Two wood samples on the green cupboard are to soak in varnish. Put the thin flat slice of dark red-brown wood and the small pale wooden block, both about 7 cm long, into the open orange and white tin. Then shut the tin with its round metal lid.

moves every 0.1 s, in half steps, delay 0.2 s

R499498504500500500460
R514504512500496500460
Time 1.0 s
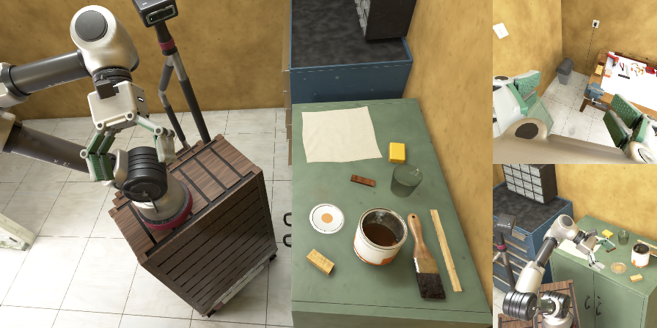C552 R437599328518558420402514488112

R537512523498490500460
R562522535498484500500
R579530545498482502460
R586534550498480502463
R590536551496480501500
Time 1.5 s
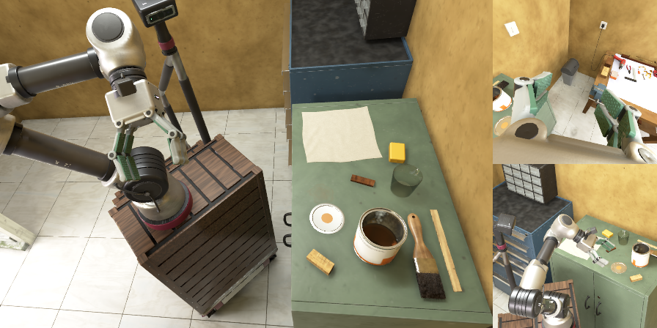C552 R445603332524557421403514481074

R588538550496480499500
R588540550496478499500
R588540550498478500500
R586542550498478500500
R586544550496478499500
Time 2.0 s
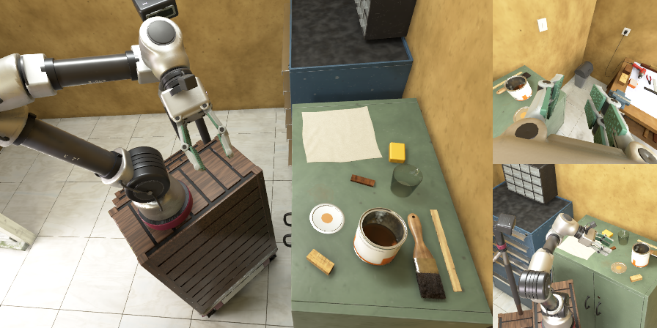C552 R468613345536554424407512464050

R584544550496478499500
R584548550496478499500
R584550548498476500500
R583552546498476500500
R581552545498478502500
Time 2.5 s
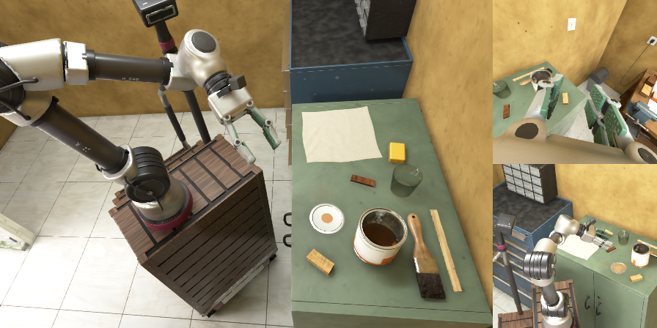C552 R490625357549552430415510448050

R579556545498478502500
R579558545500476502500
R575562545500476502500
R573564542499478504500
R571568542499480504500
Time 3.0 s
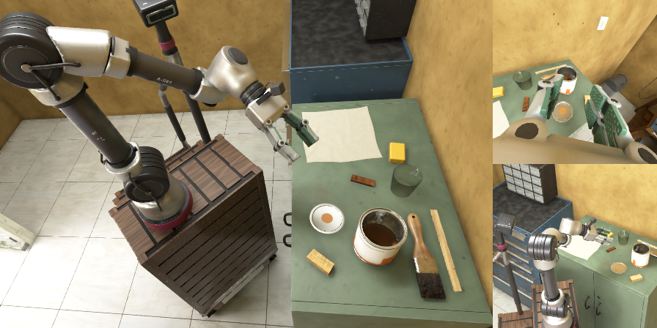C552 R511640368561552440427507432050

R569568540499480504500
R567572540499478506500
R566574535499480506500
R562578535499480506500
R558578534501482504500
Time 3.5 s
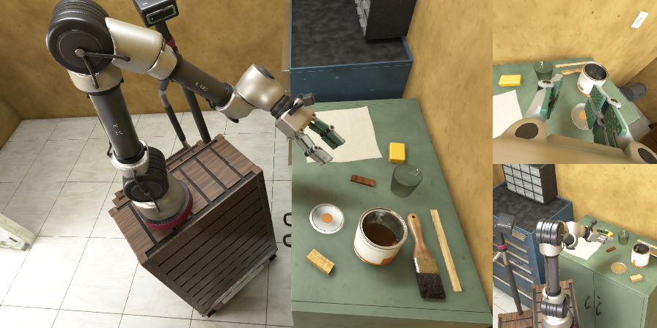C552 R530659378568554450439503420050

R552578531501482504500
R547574527501484504500
R539566522501486504500
R530554516502488502500
R521540511500492502500
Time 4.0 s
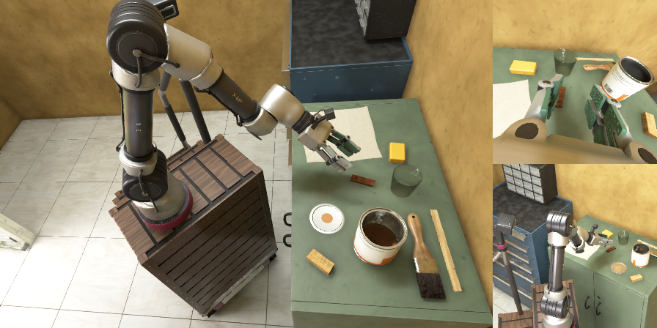C552 R544680386571558460451500413050

R513528508500494500500
R509514505
hold
hold
hold
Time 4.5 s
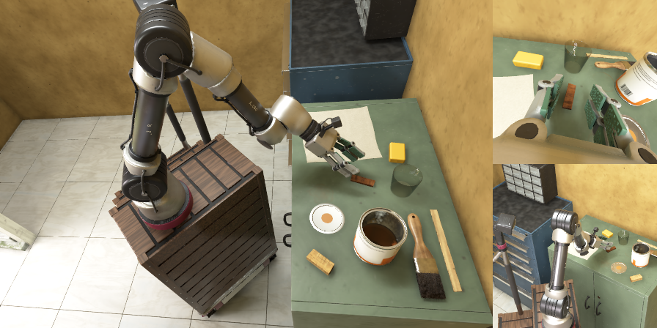C552 R549688388573558464456500410050

hold
hold
hold
R496494501
R496492501
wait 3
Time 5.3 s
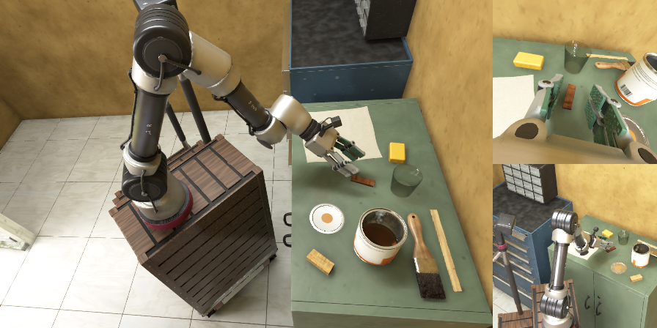C552 R548688388573558464456500410050

R505516497500500500496
R513536496
R517548494
R517544496
R513536496500498500500
R508526497
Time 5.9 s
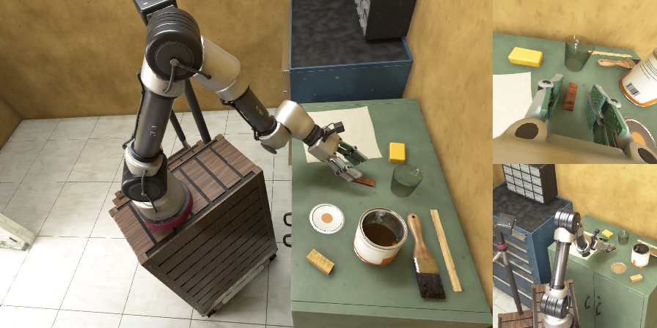C552 R551694388573558464456500410049

R502512498
R500502500
hold
R498496500500500500460
R498496500500500500460
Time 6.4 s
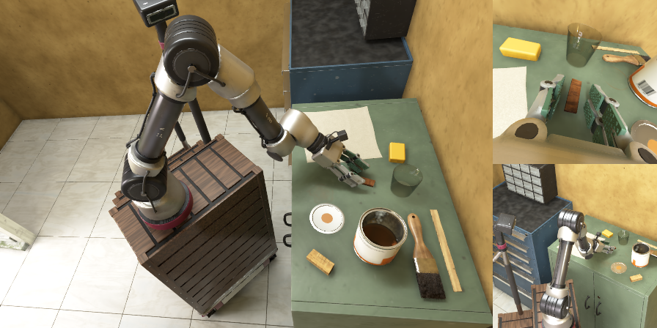C552 R553701387573559465457500410046

R498496500500500500460
hold
R496496501500500500460
R496496501500500500477
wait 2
R499470492499504506500
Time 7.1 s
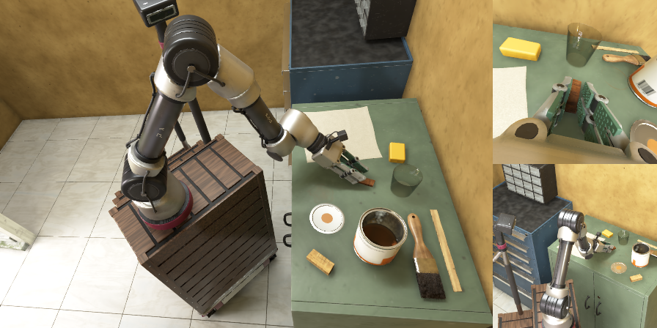C552 R553701387573559465457500410021

R498442482500510512500
R498418473504514515500
R499412465504514517500
R497414461506512517500
R498420457506510517500
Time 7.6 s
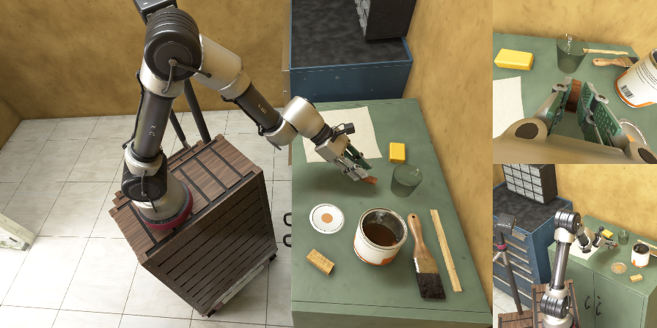C552 R553689382565565461451497413021

R498428453506510515500
R499436451506510517500
R499444447507510519500
R498450443509510519500
R499456437513510524500
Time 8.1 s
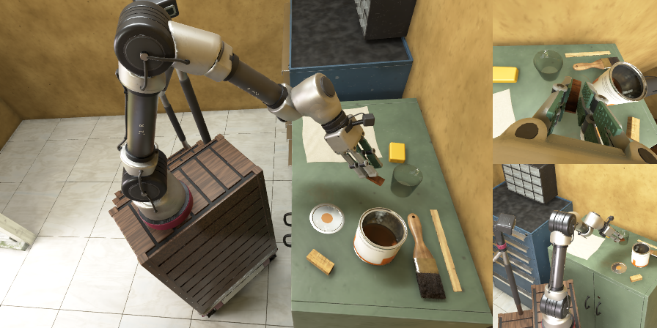C552 R554671371552576461445495417021

R497462433517508527500
R499470431520506529500
R499476431524506530500
R499482433526504530500
R499486433526502530500
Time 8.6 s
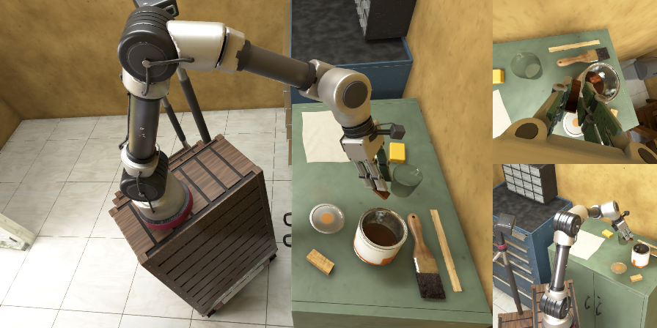C552 R554661354532590471441495420021

R499490437524500528500
R498494441525500526500
R497496449519498521500
R498498457516498518500
R498498469510500514500
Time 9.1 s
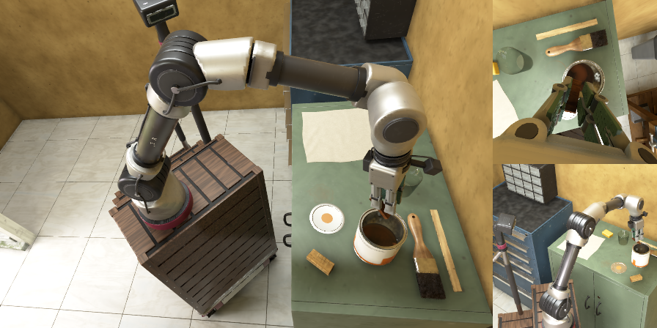C552 R554659338509599493441500420021

R497498479507502509500
R497496490
R499498496500500502500
hold
hold
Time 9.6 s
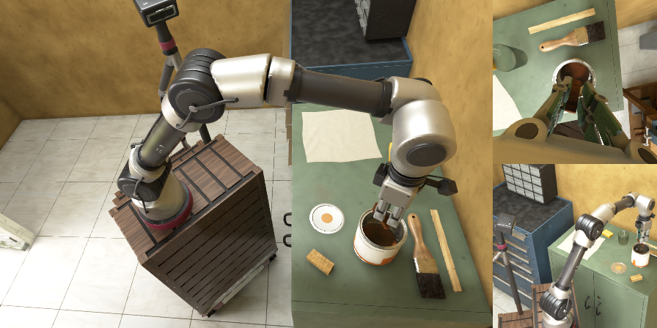C552 R554659332500600500441500419021

R496496501
hold
hold
hold
R498520502
R500544502
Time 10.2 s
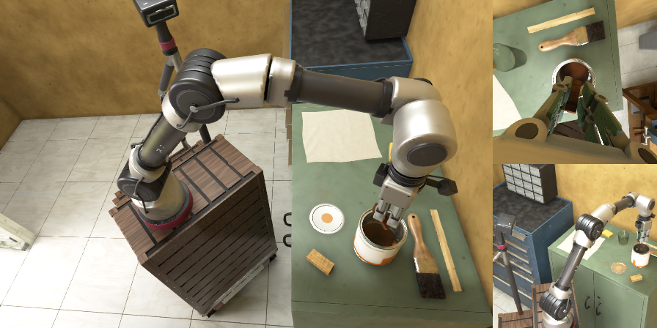C552 R554659332500600500441500419021

R500562502
R498566502500500500500
R498564502
R500556502
R497542504
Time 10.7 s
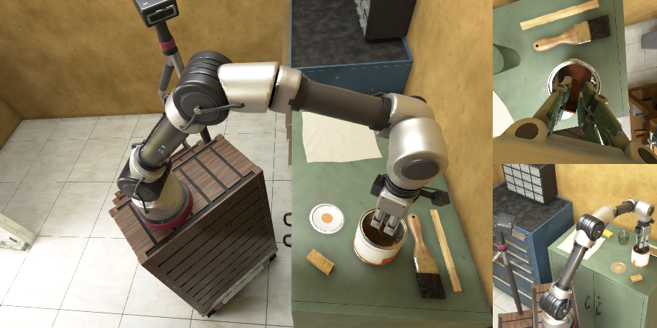C552 R554671332500600500441500419021

R498530502500500498510
R498514502500500498507
R498504500
hold
hold
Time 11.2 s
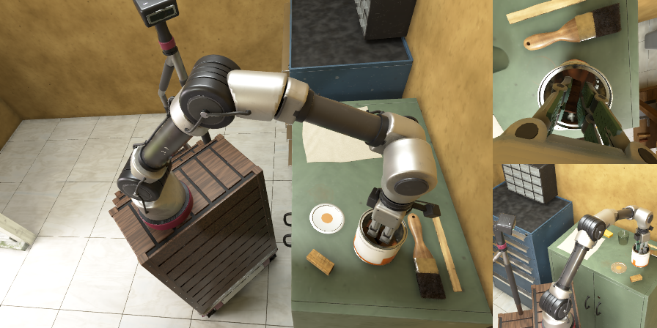C552 R555682332500600500441500419021

hold
hold
hold
hold
R498496502
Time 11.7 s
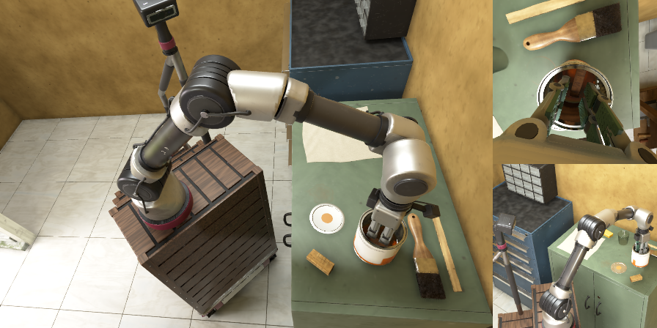C552 R555682332500600500441500419028

hold
R498494502
R498474500
R496446499
R488428498495502495500
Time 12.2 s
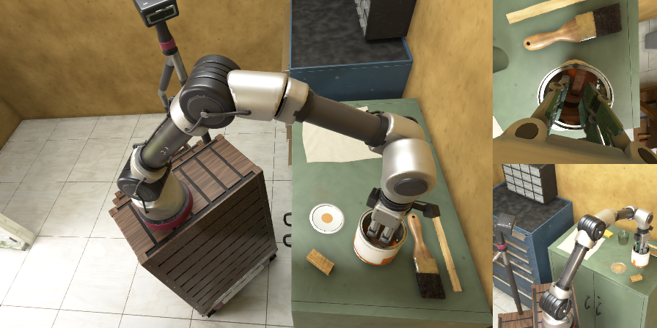C552 R555682333500600500441500419028

R478428499489502490530
R466448497482504483500
R458474494477506479500
R452492493473508476500
R450498493471508476500
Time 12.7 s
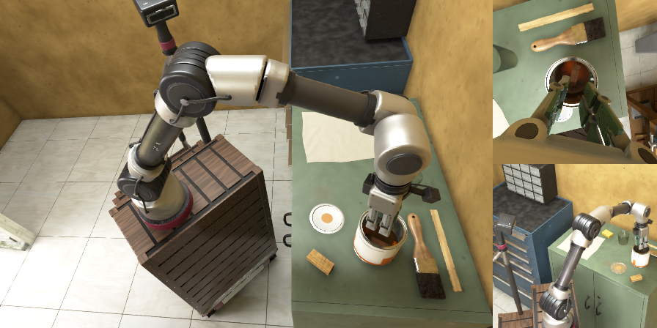C552 R552669332505600495440499420028

R448500493469506476500
R448504495469502474500
R446508495473500474500
R446512495479500475500
R450516495485500478500
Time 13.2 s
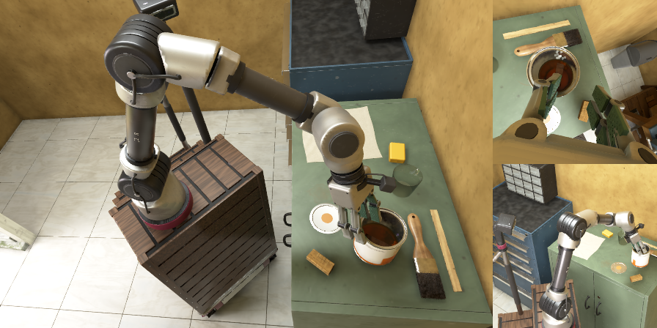C552 R539668330526591468434492425058

R454518498488500482500
R456520498492500485500
R460522498496500487500
R464524497497500490500
R466528497497500492500
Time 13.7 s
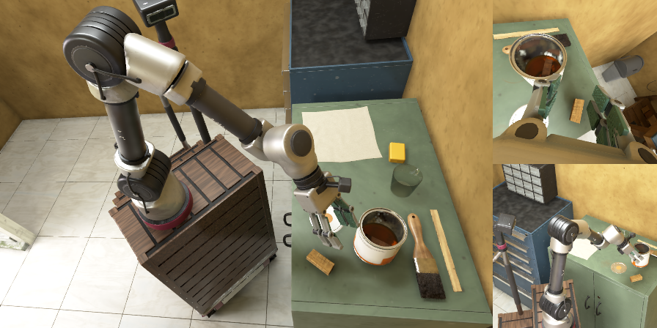C552 R527673329541580456433494426058

R468530498499498492500
R470530498499498492500
R474530498499498494500
R476530499499496496500
R480528499501496496500
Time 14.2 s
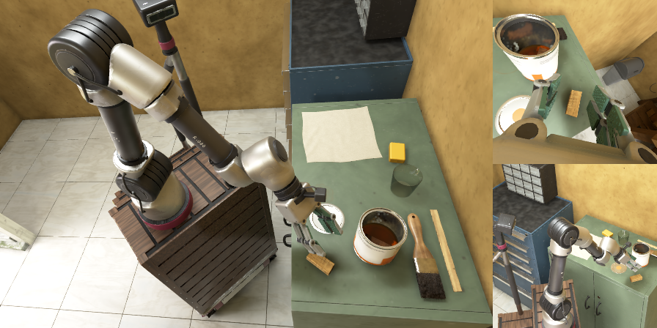C552 R518681328547575454432498426058

R484524500501496496500
R490518501
R492510501502498498500
R496504501
hold
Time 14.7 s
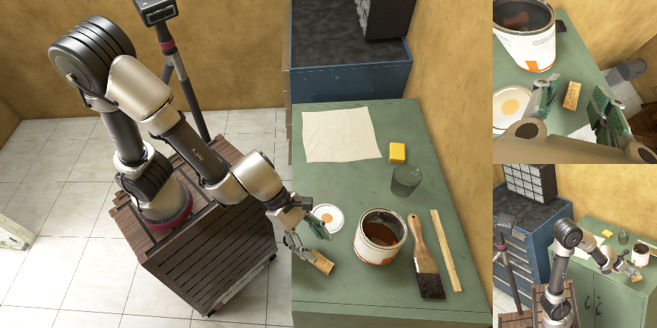C552 R513688327551573455434499425058

hold
hold
hold
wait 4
R504514501498500500496
R506532497
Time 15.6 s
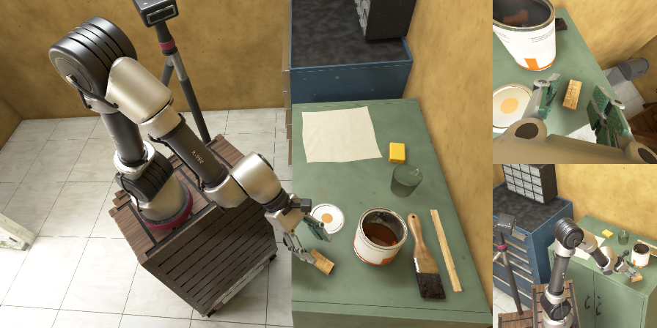C552 R513689327552573456435501424058

R507542495
R505536495
R505528497
R502522498
R500512500
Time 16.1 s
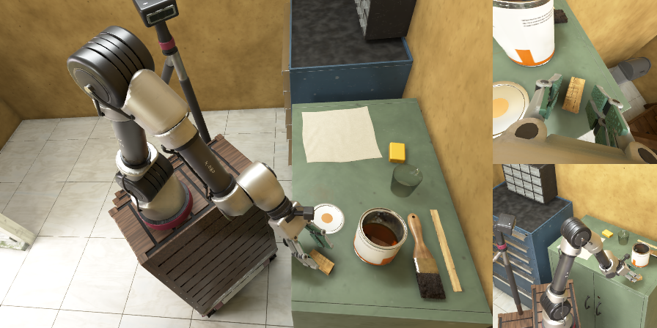C552 R515697326552573455435500424054

hold
hold
R500496502500500500463
hold
hold
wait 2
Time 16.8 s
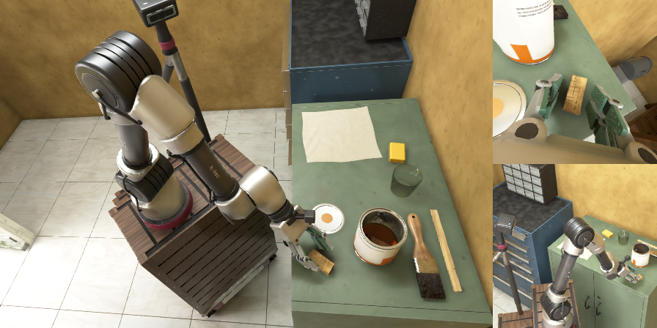C552 R515700326552573455435500424052

hold
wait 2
R502480500500502502500
R508460501499506504500
R512440504497510504500
R515434506499510504500
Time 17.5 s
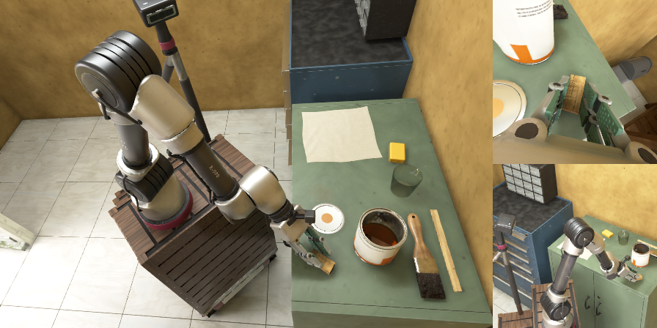C552 R515699326551573455434500425029

R518432504500508502500
R520434505502508502500
R522436505502508502500
R524440505502506502500
R527444506501506504500
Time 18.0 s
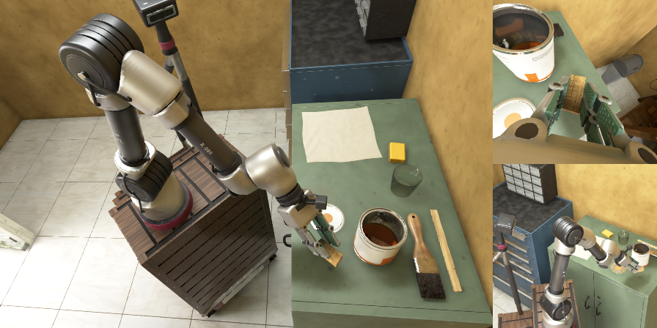C552 R520683326545575452429498430029

R531448506503506506500
R533454507507506509500
R535458507509508511500
R541460510514508514500
R545464510520508519500
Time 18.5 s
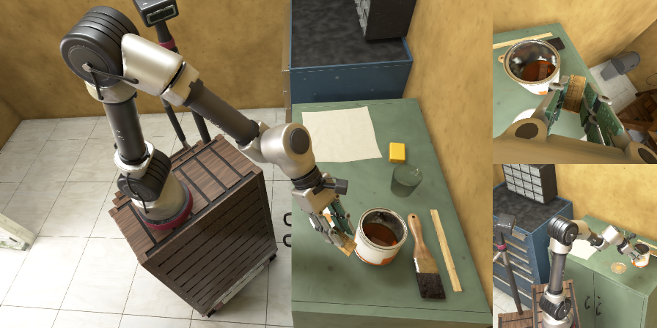C552 R528670327540579453426498433029

R547470511525508522500
R549476513529506522500
R549482513531504522500
R547488511533502523500
R543492508531502522500
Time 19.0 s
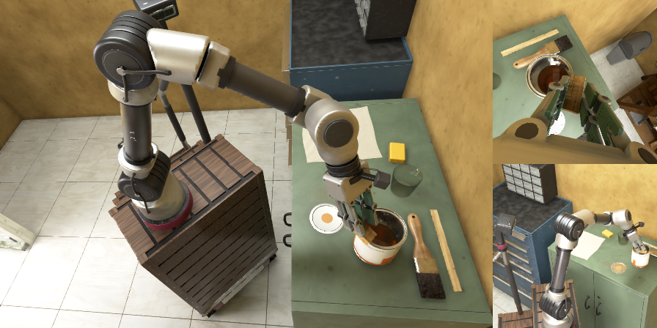C552 R540662330524592467422498437029

R540494505530502520500
R533496507524500517500
R528498504520500515500
R518498500513500510500
R512498500509500507500
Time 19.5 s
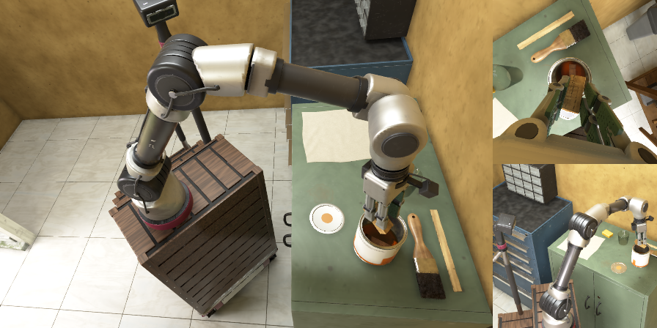C552 R551660333506600493422500437029

hold
R500498500
hold
hold
hold
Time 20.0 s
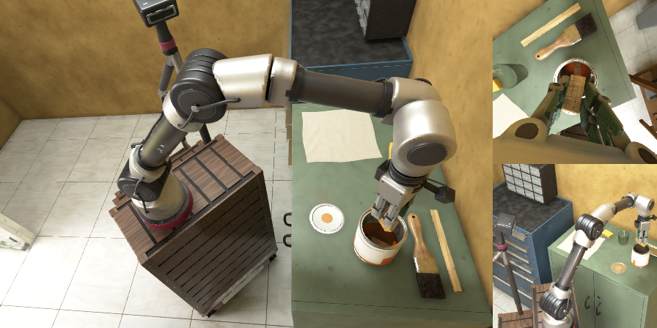C552 R555660333500600500422500437029

hold
hold
R496496499
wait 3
R498520500
R498542500
R498562500
R496564499
R496562499
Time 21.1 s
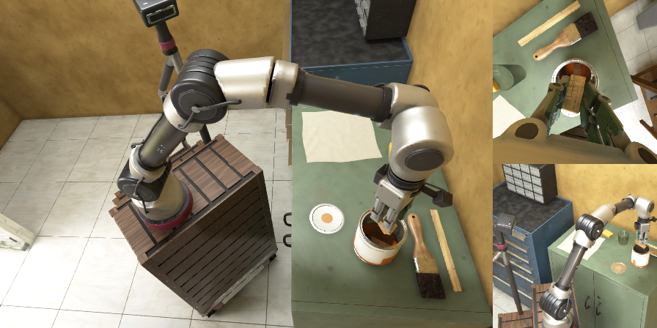C552 R555665333500600500422500437029

R498552500
R498540500
R498530500500500500510
R496514499500500500507
hold
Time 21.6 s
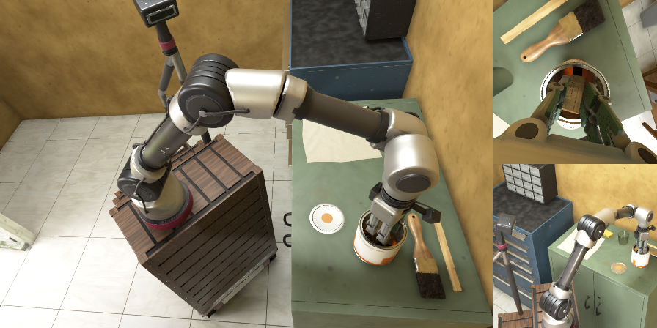C552 R554680332500600500422500437029

hold
hold
hold
hold
hold
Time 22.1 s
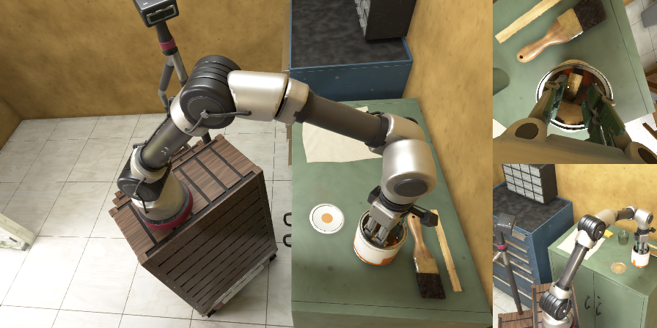C552 R554682332500600500422500437036

hold
hold
R498470500
R498442502
R491426507495502495500
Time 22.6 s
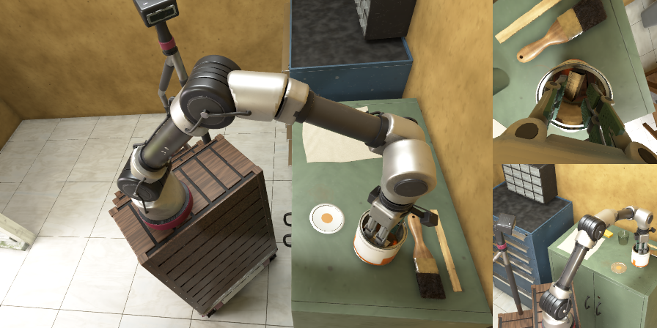C552 R554682332500600500422500437036

R484430514487504492540
R473450520480506487540
R466478526472508484540
R462496529468508483540
R461502531468508483540
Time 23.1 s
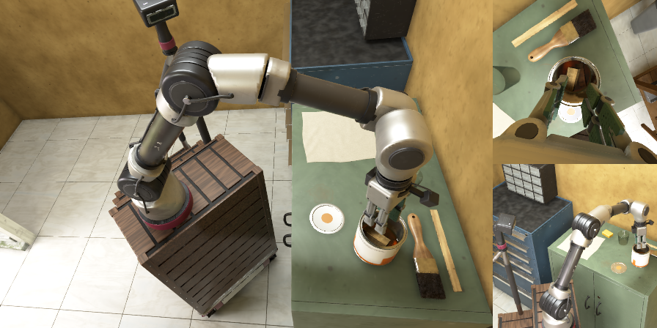C552 R552668335505600492421499439038

R461508531468508483535
R461512531468508483500
R461516533470506482500
R461522533472506482500
R461530531474506482500
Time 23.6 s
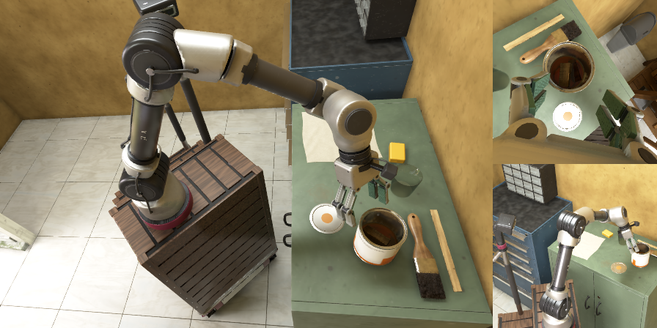C552 R542670342517592463416494446102

R464536529476504483500
R466542528476504483500
R468548526478504483500
R472552524480502483500
R475552519484500486500
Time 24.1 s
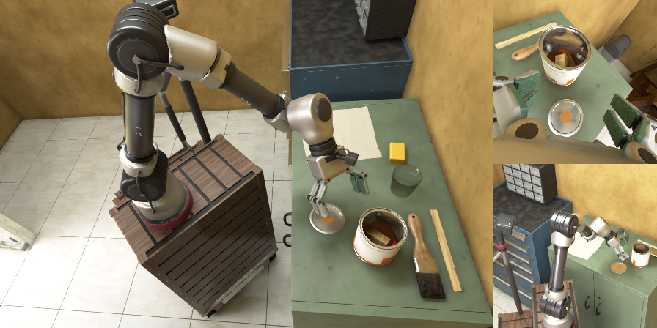C552 R533678350528577442413495452112

R481548518488500486500
R484544514491500489500
R489532509493498493500
R491522505495498495500
hold
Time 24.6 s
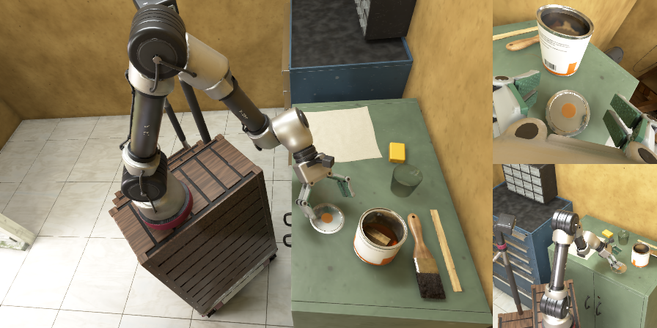C552 R528692355536564432412499453112

hold
hold
hold
hold
R501512494
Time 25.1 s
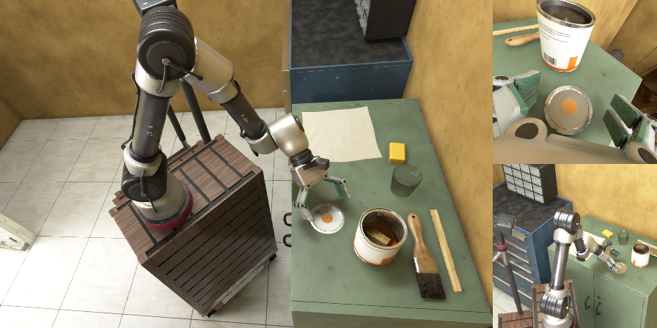C552 R527695355538562431412500452112

R504526488
R506530487
R503524490
R501518492
R501512494
R500504498
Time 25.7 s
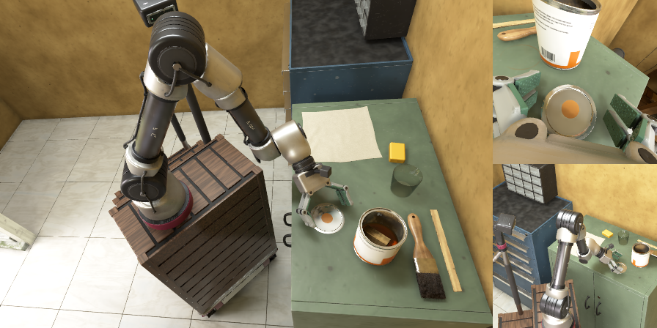C552 R528701353538562431412500452112

hold
hold
R498496502500500500479
hold
hold
hold
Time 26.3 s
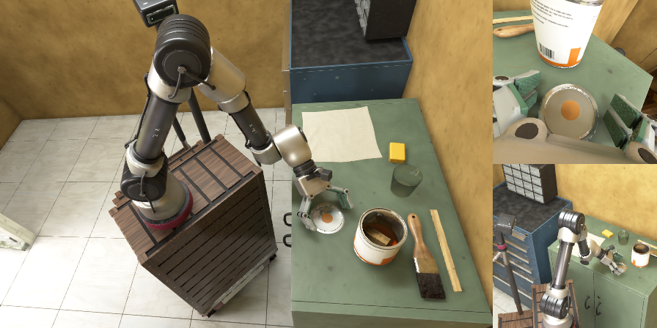C552 R528703352537562431412500452112

hold
R498498500
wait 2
R498470500
R498440500500498498500
R498412502499496496500
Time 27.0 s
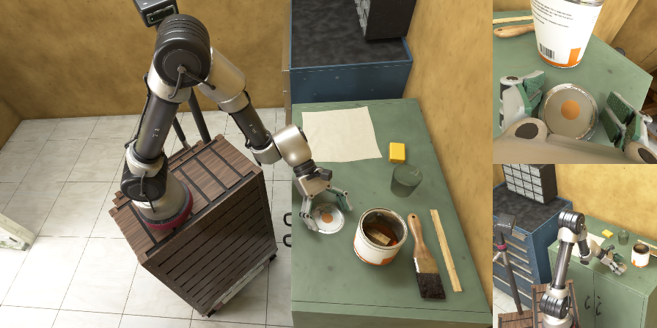C552 R528703352537562431412500452102

R500400500499496496500
R505392495499496496500
R514396488499496496500
R532410472
R550428458
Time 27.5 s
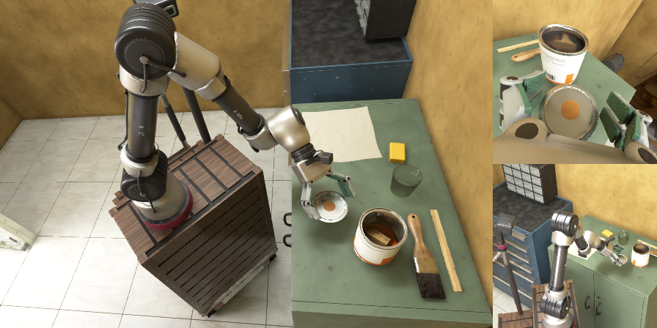C552 R529682352541561432414502449102

R561460450500500502500
R563486450499500504500
R555504455499502504500
R543508466
R530508476
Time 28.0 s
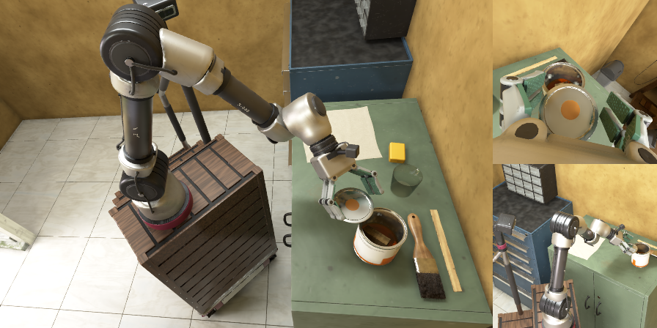C552 R540668342541561433414502449102

R520506485500500500500
R509502491
hold
hold
R498496502
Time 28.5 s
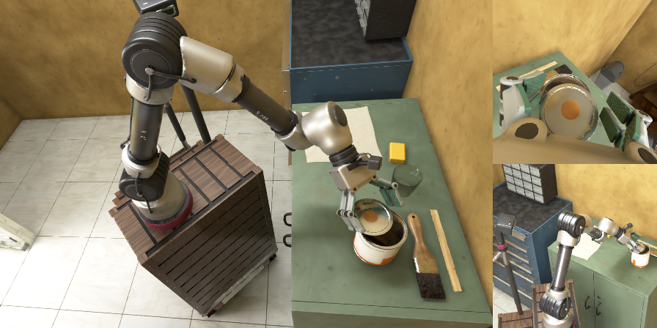C552 R550670335540562432414500449102

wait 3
R507498493
R518500484
R523502481
R521502483
R516504484
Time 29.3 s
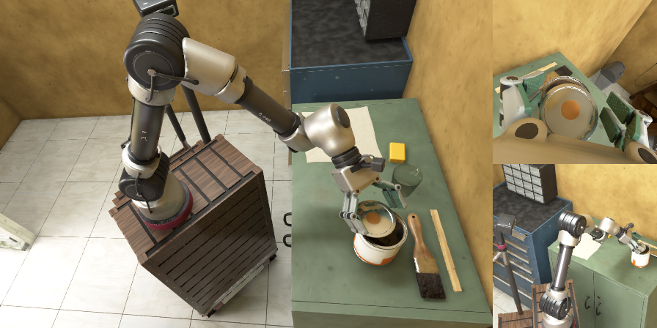C552 R552670333540562432414500450102

R512508487
R507506495
R500504500
R498502502
hold
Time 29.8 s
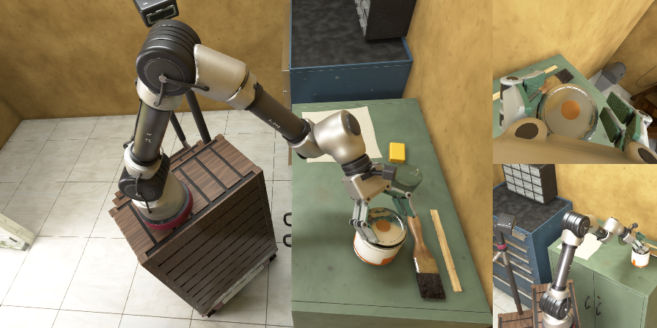C552 R556672330540562432414500450102

hold
hold
hold
hold
hold
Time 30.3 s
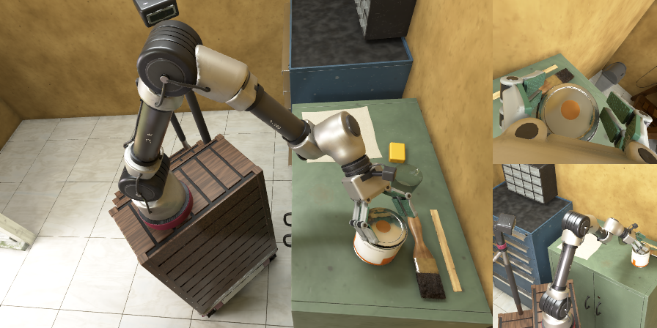C552 R556673330540562432414500449102

R498496502500500500510
hold
hold
hold
hold
hold
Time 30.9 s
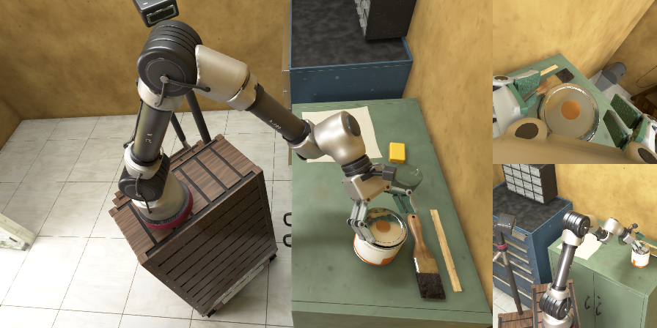C552 R556673330540562432414500449112

R496490501
R495480505
R493476509
R490482513
R490488513
hold
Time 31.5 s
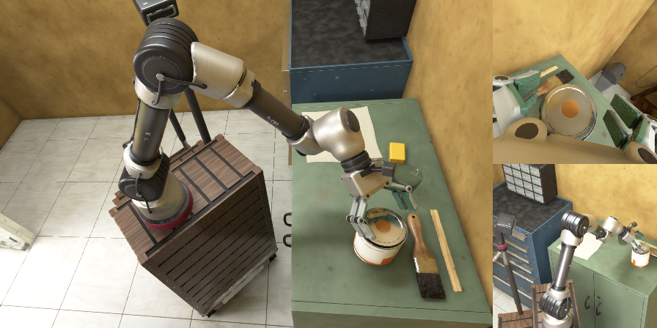C552 R555670331540562432414500449112

hold
hold
R498498500500500500460
R498498500500500500460
R498496500500500500460
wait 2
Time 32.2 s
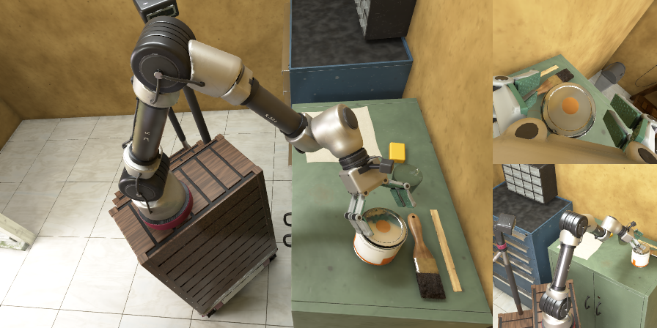C552 R555670332540562432414500449112

R498498502500500500460
R498498502500500500460
R496496501500500500463
hold
hold
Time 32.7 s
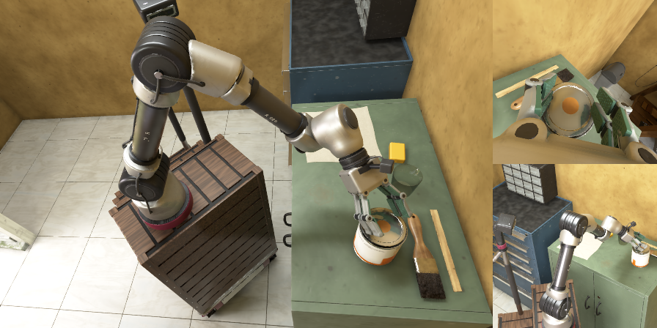C552 R555670332540562432414500449072

hold
hold
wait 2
R498500500
R498506500
R498510502
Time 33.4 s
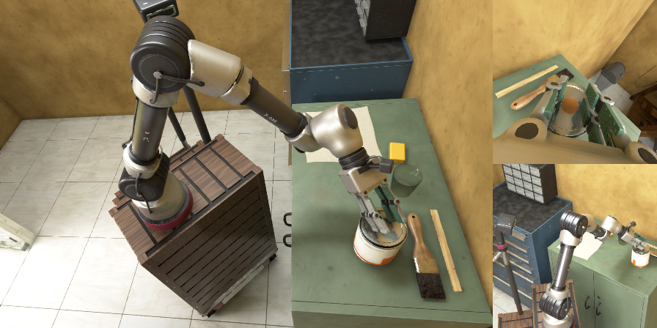C552 R554669332540562432414500449034

R498510502
R498516502
R498520502
R498526502
R498528502
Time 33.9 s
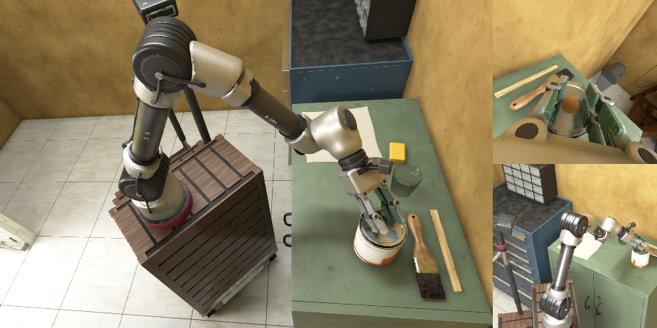C552 R554671332540561432414500450034

R498532502
R498534500
hold
hold
R500486500504500503500
R500472502504500503540
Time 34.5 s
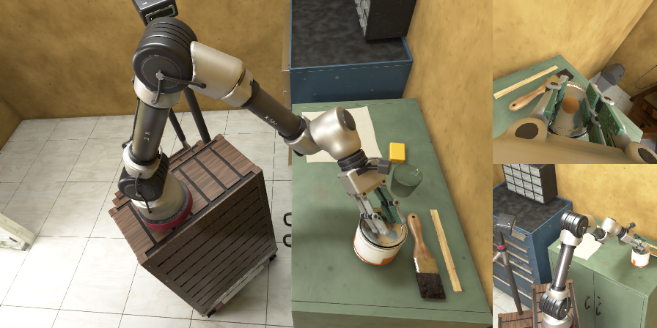C552 R554671332540560431414500450035

R495442505502498500540
R488426514502500500540
R480414530502500500540
R474422541500500500540
R471434547500500500540
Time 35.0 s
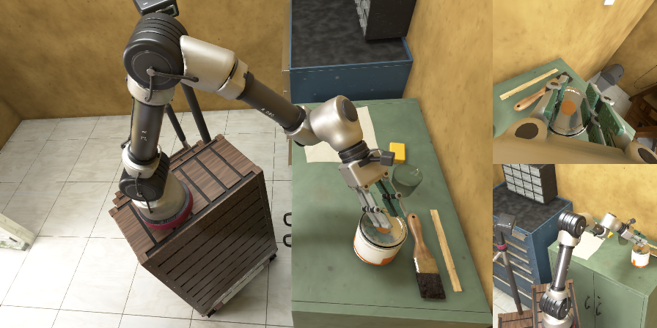C552 R554662333540562432414500449034

R471450549500500500540
R476466539500500500538
R482478526
R490490513
hold
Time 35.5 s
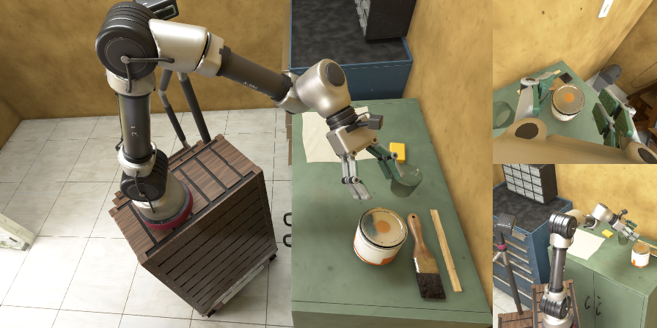C552 R548647344540562433414500449087

hold
hold
R496496501
hold
hold
hold
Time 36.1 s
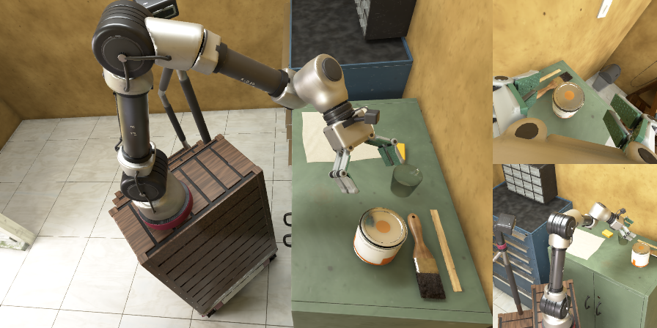C552 R547646346540562433414500449112

hold
hold
hold
hold
hold
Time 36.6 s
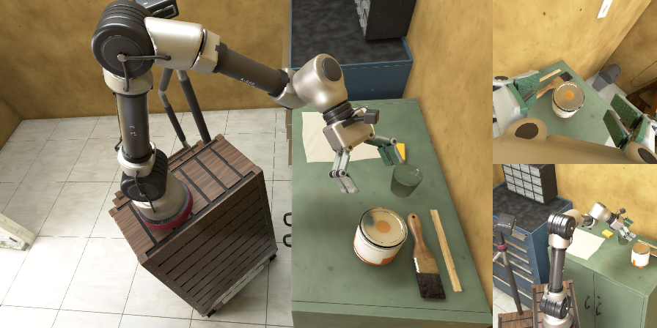C552 R547646346540562433414500449112

hold
hold
hold
hold
hold
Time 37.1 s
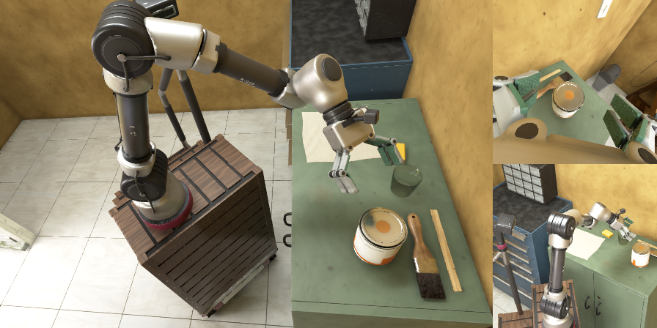C552 R547646346540562433414500449112

done
